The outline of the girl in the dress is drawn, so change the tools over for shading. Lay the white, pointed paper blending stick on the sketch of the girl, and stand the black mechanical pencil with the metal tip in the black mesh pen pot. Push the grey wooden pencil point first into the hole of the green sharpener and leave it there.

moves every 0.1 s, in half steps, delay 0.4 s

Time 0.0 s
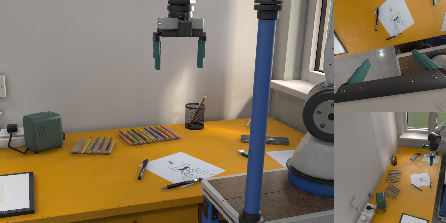C516 R509547522500600500594500533110

hold
R505504509
R513510523502502499500
R524520545503506500500
R534530568506510501492
R541536580506510501500
R544540586506510501482
R546542589507512499500
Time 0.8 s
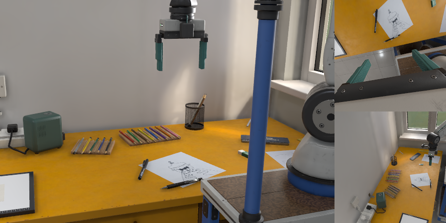C516 R511549525500600501595499532110

R548542590507512499471
R546540591507510499500
R546540589507510499461
R546540589507512499500
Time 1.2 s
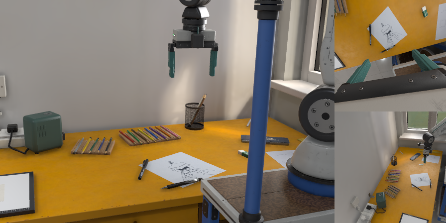C516 R521557543500600504597499524110

R546540591507512499491
R546540591510510500500
R546540591510510500492
R546542591507512499500
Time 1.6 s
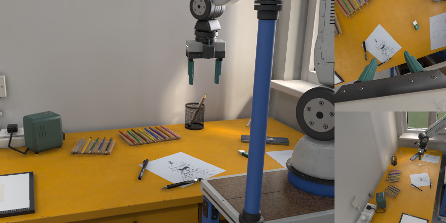C516 R531566563501600508599498516071

R548542590507512499494
R546540589507510499500
R546540591507510499494
R546540591507512499500
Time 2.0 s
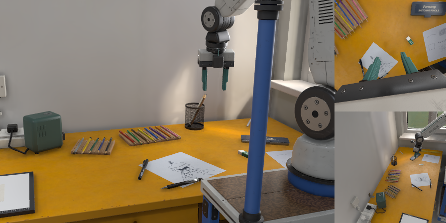C516 R542575583502599514600497507054

R545540590507512499496
R545540590507512499500
R546542591507512499496
R546542591507510499500
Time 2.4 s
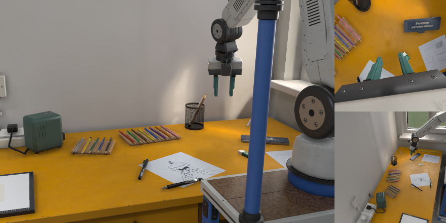C516 R552584603503598518600497498042

R546540591507510499497
R545540590507512499500
R545542590508512501497
R545540590508510501500
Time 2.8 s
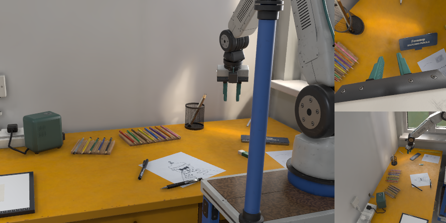C516 R563594623505598521599497489034

R546540591507510499500
R546542591507512499500
R546542591507512499497
R544538586507510499500
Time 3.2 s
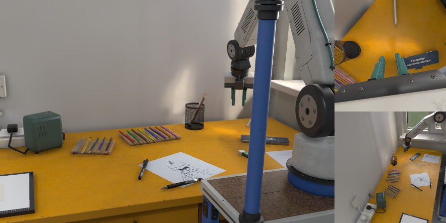C516 R573603642507596526598498481028

R540536581507510499500
R533528566506508501500
R522520546504506499500
R510510525
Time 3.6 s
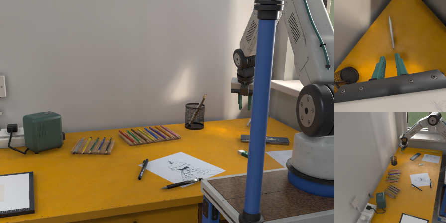C516 R584612662509595529596499472025

hold
hold
R500502500
R501516502
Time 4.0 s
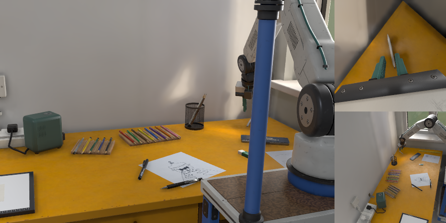C516 R590618675511594532594500467025

R504532505
R506544508
R508548509
R505544509
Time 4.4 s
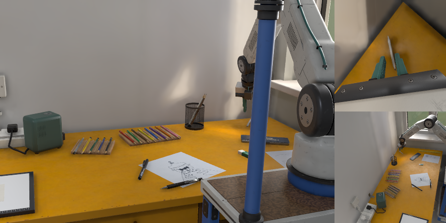C516 R591619676511594532594500467025

R502528509
R501512504
hold
hold
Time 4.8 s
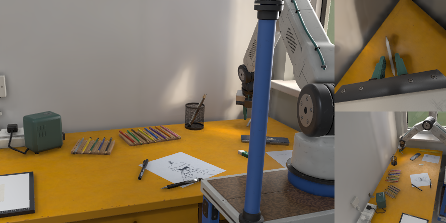C516 R592629677512594532594500467025

R500500500500502500482
hold
hold
hold
hold
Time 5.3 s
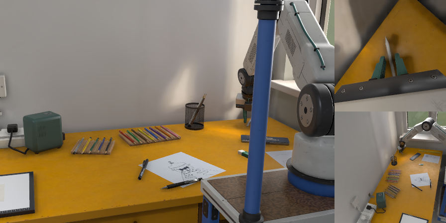C516 R592631678511594532594500467025

hold
hold
hold
R499482498500500500497
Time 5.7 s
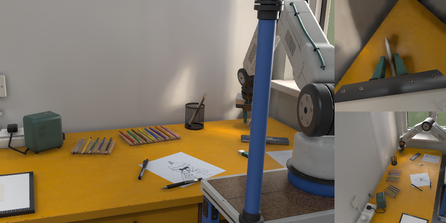C516 R592631678512594532594500466010

R497462493
R483448473500502500500
R470446450500506500500
R456460427500510500500
R447482412498510501500
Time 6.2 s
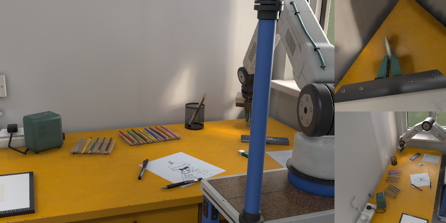C516 R592628678512594532594500466008

R443492407500510500500
R443494407500512500500
R443494407498512501500
R444494406498512501500
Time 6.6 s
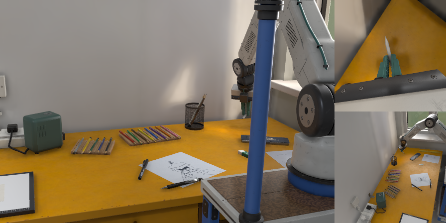C516 R584619665513594532592500461008

R446496408500512500500
R444496409500512500500
R443498407497510500500
R444498406497510500500
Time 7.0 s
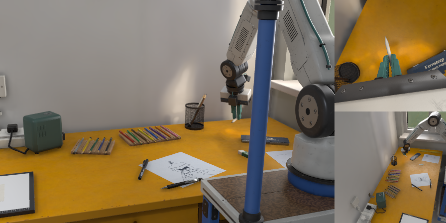C516 R571617644516594530589500454008

R444500406500512500500
R444500409500512500500
R444502409498512501500
R444502406498512501500
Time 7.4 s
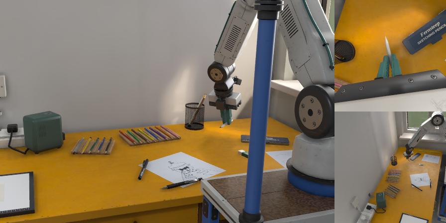C516 R558617624519594529584500446008

R444504406498512501500
R443504407500510500500
R443506407500510500500
R443506407498512501500
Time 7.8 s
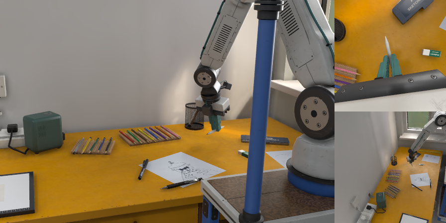C516 R546617603521594527579500439008

R444506409498512501500
R443506407497512500500
R444510406497512500500
R447516412498510501500
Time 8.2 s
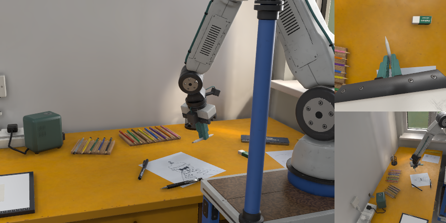C516 R533618582523594526574500432008

R459536433498508501500
R473554457
R486552480498502501500
R496536495
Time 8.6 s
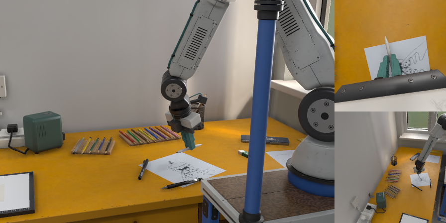C516 R520620562526594523567500426008

R498518501
R500504500500500500500
hold
hold
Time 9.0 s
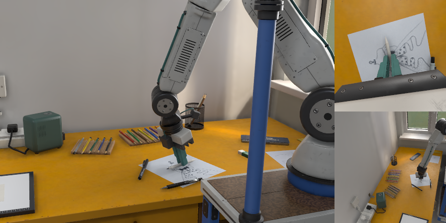C516 R515630553526594522565500424008

hold
hold
hold
hold
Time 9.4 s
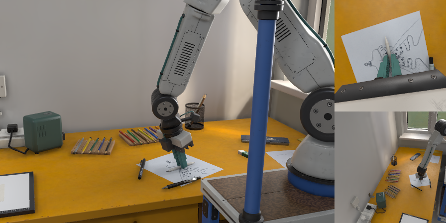C516 R515631553526594522565500424008

hold
R500500500500500500516
hold
hold
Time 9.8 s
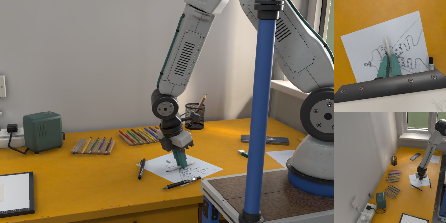C516 R515631553526594522565500424008

hold
hold
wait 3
R499486498
R498468494
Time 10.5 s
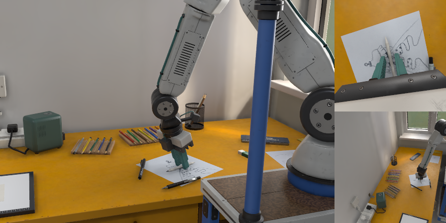C516 R515631553526594522565500424024

R501452479497504503500
R507446461495508507500
R518456436493512511500
R528474420492516512500
R530488419492516512500
R527494429492516512500
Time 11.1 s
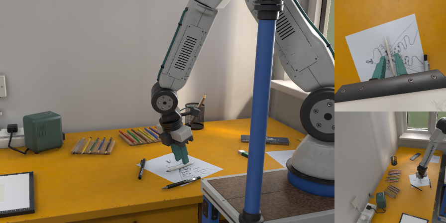C516 R515625551526594521564500423024

R520498448492512509500
R512500467494506505500
R506500485
hold
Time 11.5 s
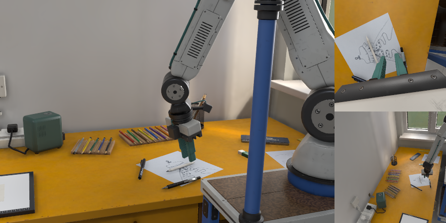C516 R520618535519597514555501417024

R500500500
hold
R500502500
R500516500500496500500
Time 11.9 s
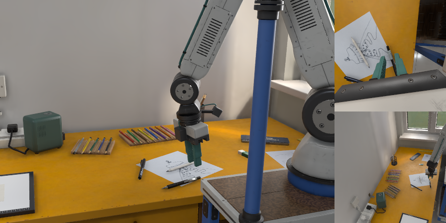C516 R523618527515599509550500414024

R498534501500492500500
R498548504500490500500
R499552506500490500500
R501544504500492500500
R501530502
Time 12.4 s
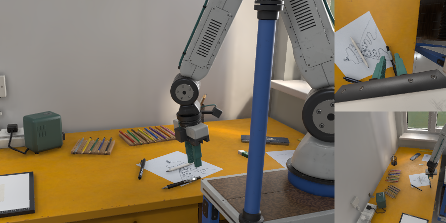C516 R523619527515598509551500414024

R503514500
hold
hold
R500500500500500500484
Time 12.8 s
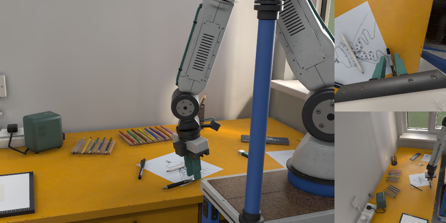C516 R523630528515598510557500418024

hold
hold
hold
hold
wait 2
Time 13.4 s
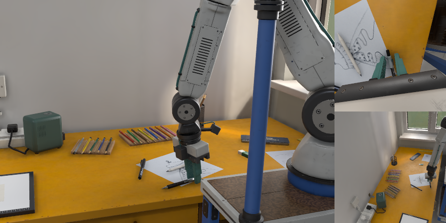C516 R523632528514598510558500418024

R500500500500500500495
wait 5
R500482500500500500504
R501462507502500499500
R507446531506500495500
R512440560510498490500
R517436579513496484500
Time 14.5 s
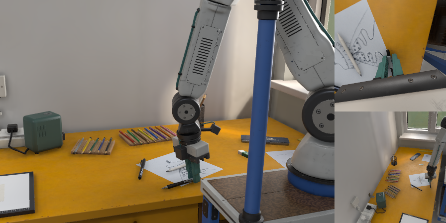C516 R523632528514598510558500418013

R518438586516496482500
R518438591517496483500
R519436593519496482500
R519436593518496481500
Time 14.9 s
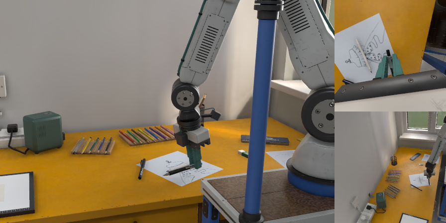C516 R525621535518597514558501419013

R516438593518496481500
R514440594518496481500
R516442595519496479500
R516448595519496479500
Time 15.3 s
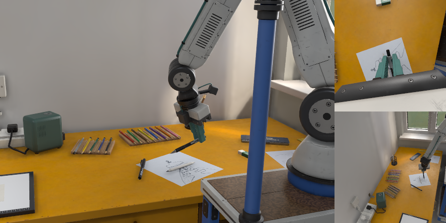C516 R529607555530592526561503421013

R514450597519496482500
R514454597519496482500
R513458595519494479500
R512462594519494479500
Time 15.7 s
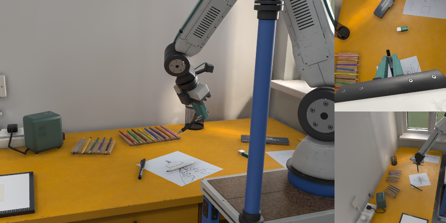C516 R533593576542583538563503423013

R511464596518496481500
R510468595518496481500
R510472595518494481500
R510476592519494482500
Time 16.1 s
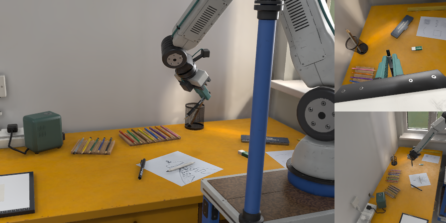C516 R536583597551570549566504425013

R510478592519496482500
R508480592518494481500
R508482592518494481500
R508484592518494481500
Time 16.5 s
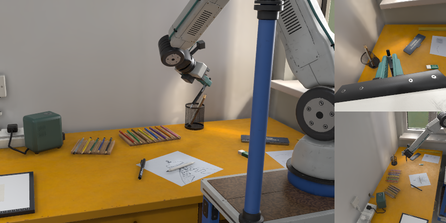C516 R539575618559555559569503428013

R508486589518496481500
R505486589518494481500
R505490586518494481500
R504506574517496483500
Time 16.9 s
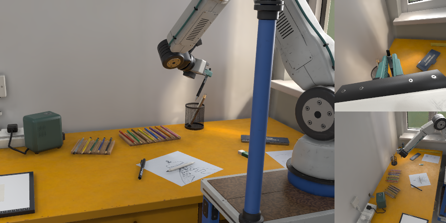C516 R541570638563538567572503431013

R498526558513496487500
R494534528507496492500
R495532504503498497500
R495518497
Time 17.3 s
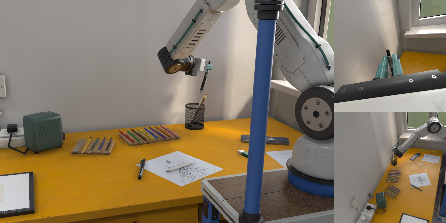C516 R543567658566520573574501433013

R499506498
hold
hold
R497514497
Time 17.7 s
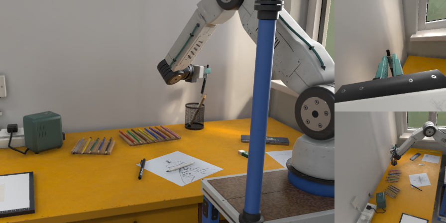C516 R542573665565511575576500435013

R494532492
R490552488
R489566483
R488574482
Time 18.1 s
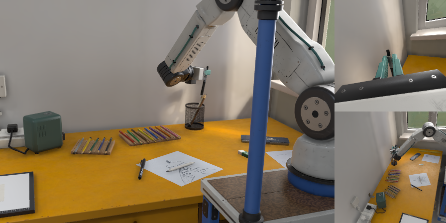C516 R542574665565511575576500435013

R486576483
R489566486
R493554488
R494536492
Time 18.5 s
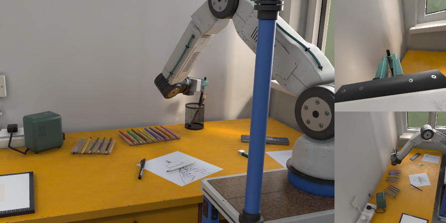C516 R540587662565511575576500435013

R495522494
R497510497
R499504498
hold
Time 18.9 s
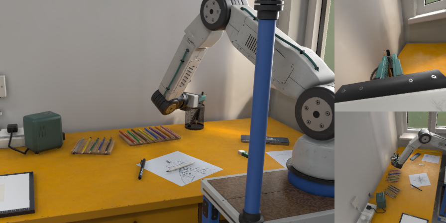C516 R538601659565511575576500435013

hold
R500498500500500500510
R500498500500500500509
hold
hold
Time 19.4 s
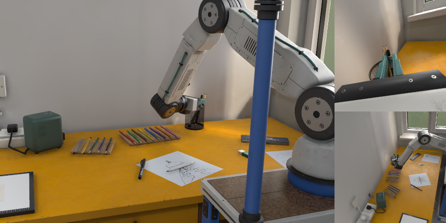C516 R537603658565511575576500435013

hold
hold
hold
hold
R491490489
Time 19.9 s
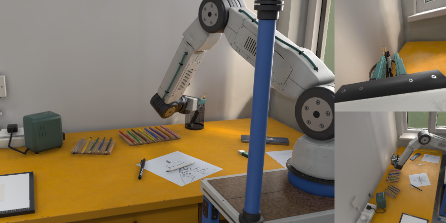C516 R537602658565511575576500435022

R477478475
R459468456496496501500
R445462444489492506500
R430462436483488511500
R425468432474484513500
R422470432473480514500
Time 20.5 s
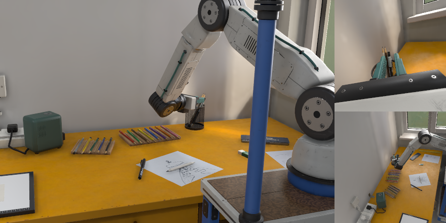C516 R535600656565511575576500435022

R420468433471480516500
R419470435471480516500
R420470433471480516500
R420474433471480516500
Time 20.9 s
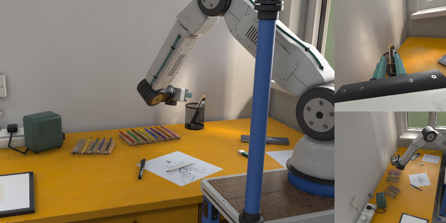C516 R520592642557525579582498442022

R419474432471482516500
R417476433471480516500
R417480433473480517500
R419484432473480517500
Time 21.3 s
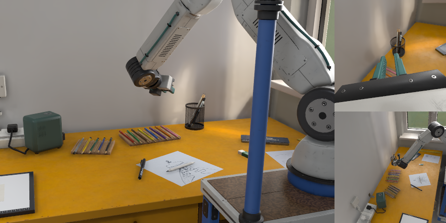C516 R502586627540548579590497456022

R416484432471480516500
R417484433471480516500
R419486432471480516500
R419488432471480516500
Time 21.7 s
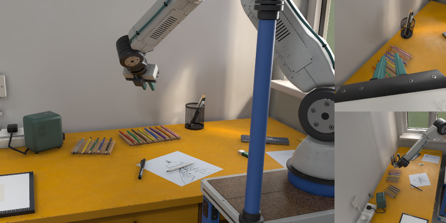C516 R483580612521567571596501471022

R416492432471480516500
R416494432471480516500
R416494432471480516500
R417494433471480516500
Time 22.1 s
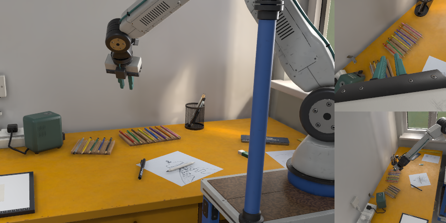C516 R464577597502582557599508485022

R419496432471480516500
R421498435473482514500
R429498441474482513500
R448500458482486510500
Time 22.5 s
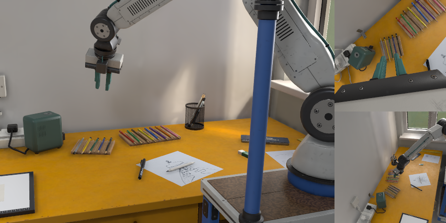C516 R445575581484592537598518498022

R469500474488492507500
R486500489
R496502498
hold
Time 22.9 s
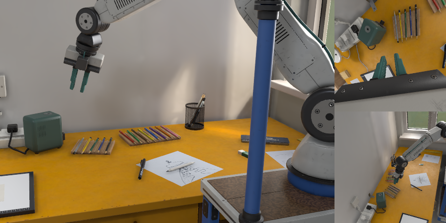C516 R428574567470594515595529507022

hold
R501514504499500496500
R502532509497502493500
R500554516496502488500
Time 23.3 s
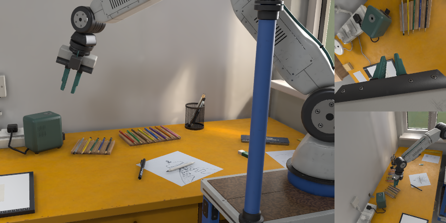C516 R423574563467594509594533509022

R501568520496504485500
R499584524496504483500
R499588527495504481500
R500592528494506479500
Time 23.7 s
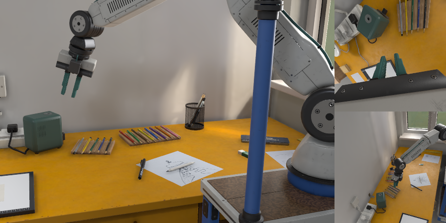C516 R423578565470595507595529508022

R501588527494506479500
R502582524495504481500
R499572521496502485500
R500552516497502490500
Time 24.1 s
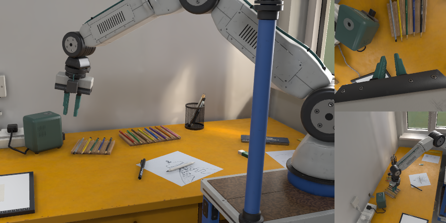C516 R423597570484599504599515504022

R500532510499502493500
R500514503
hold
hold
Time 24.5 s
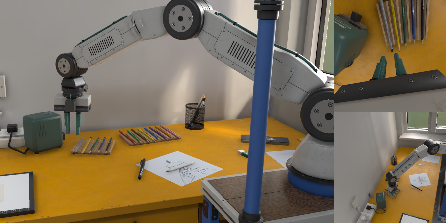C516 R423615575498600500600502501022

hold
R502514499500500500492
R503534495
R504548492
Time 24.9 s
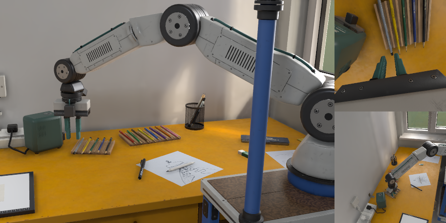C516 R423618576500600500600500500022

R504552492
R502544496
R502530499
R500514500
hold
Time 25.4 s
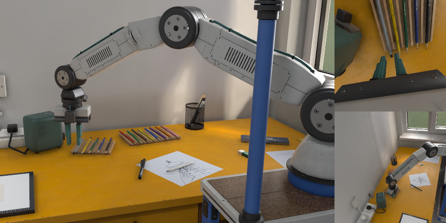C516 R424624575500600500600500500022

hold
R502500499500500500486
hold
R500498500
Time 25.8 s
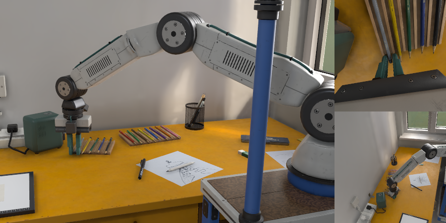C516 R424631574500600500600500500014

hold
hold
hold
R500482500
R497462500497502503500
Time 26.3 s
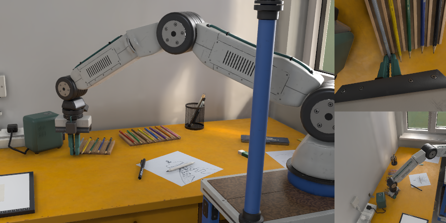C516 R424631574500600500600500500006

R486442496489506506500
R475430495480512511500
R468424495474516516500
R468426498473518517500
R468426498471518518500
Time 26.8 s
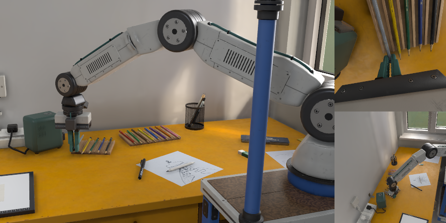C516 R424627574499600499600501499006

R468426502471518518500
R471428506471516518500
R472428507471516518500
R475428510471518518500
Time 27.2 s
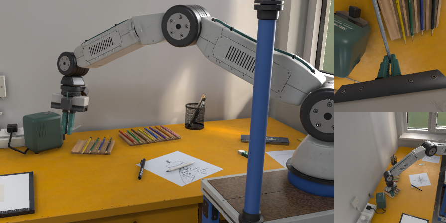C516 R418613573489598485599509489006

R476432512473518517500
R479434515473518517500
R479436515471518518500
R481436518471518518500
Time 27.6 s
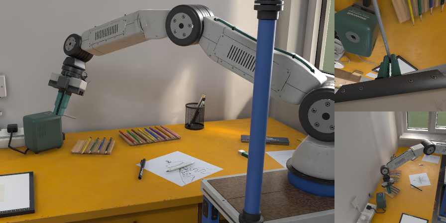C516 R411594574471589465594519471006

R482440519471518518500
R484446521471518518500
R484448521473518517500
R485452520473518517500
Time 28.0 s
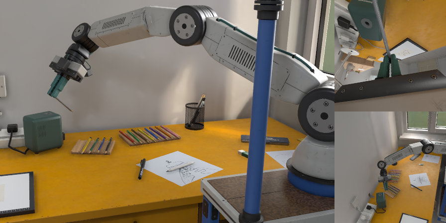C516 R406579577454575453585523454006

R488456523472518520500
R488462523472518520500
R488466520473518517500
R488470520473516517500
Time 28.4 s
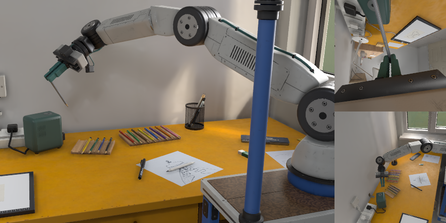C516 R402567582438556446575522437006

R488476520471518518500
R488482520471518518500
R491484518473518517500
R493498516474516516500
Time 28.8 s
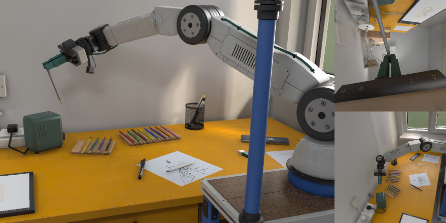C516 R399558587424535446562517424006

R494512515477514516500
R498526510485510510500
R500530503
R500520500
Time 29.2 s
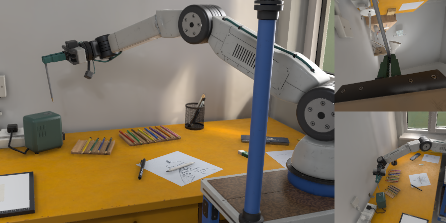C516 R397554591413512452549507413006

R500506500500500500500
hold
hold
R502510499
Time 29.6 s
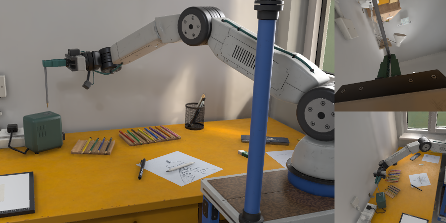C516 R396558594409501458542500409006

R500520497
R499526498
R500528500
R501530502
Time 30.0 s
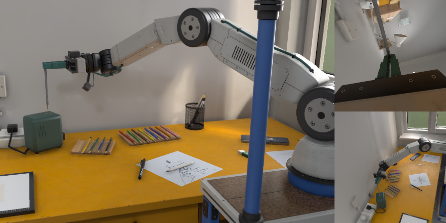C516 R396559594409501458542500409006

R500528500
R500528500
R500524500
R500520500
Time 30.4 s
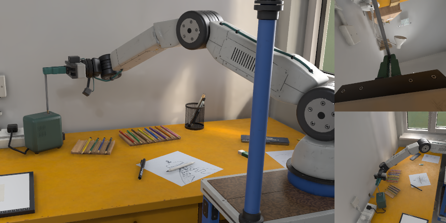C516 R396564593409500458542500409006

R500516500
R500512500
hold
hold
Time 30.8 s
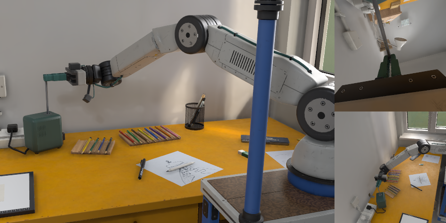C516 R396570593409500457543500409006

R500508500500500500524
R500504500502500499528
hold
hold
hold
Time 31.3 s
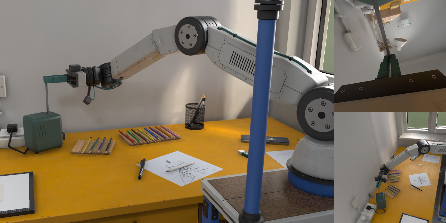C516 R396571593409500457543500409006

R500496500500500500500
hold
R503498500
R512498506
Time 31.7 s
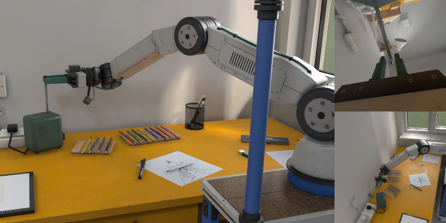C516 R396572593410500457543500410034

R524496511
R541490518
R554486526
R557480529
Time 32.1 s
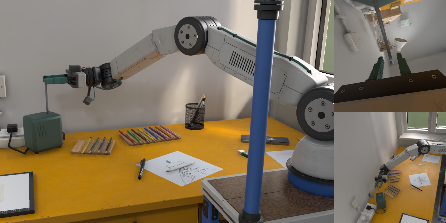C516 R396571593410500457543500410034

R551480525
R539484517
R526490513
R512496506
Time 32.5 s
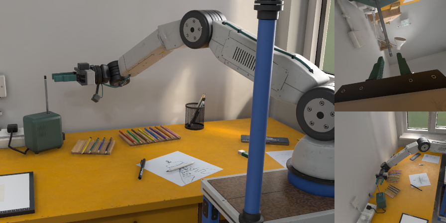C516 R405569597409500458542500409034

hold
hold
hold
hold
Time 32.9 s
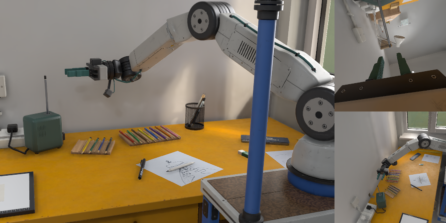C516 R414566602409500458542500409034

hold
hold
hold
hold
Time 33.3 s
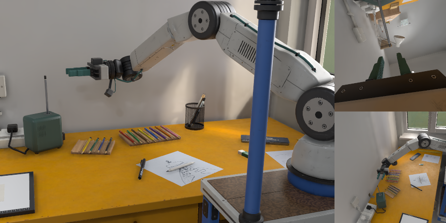C516 R414566602410500457543500410034

hold
hold
hold
hold
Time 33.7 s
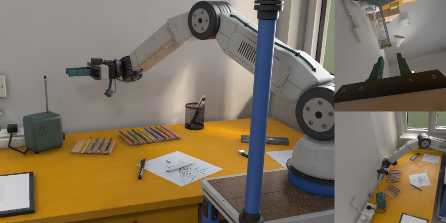C516 R414566602410500457543500410034

done
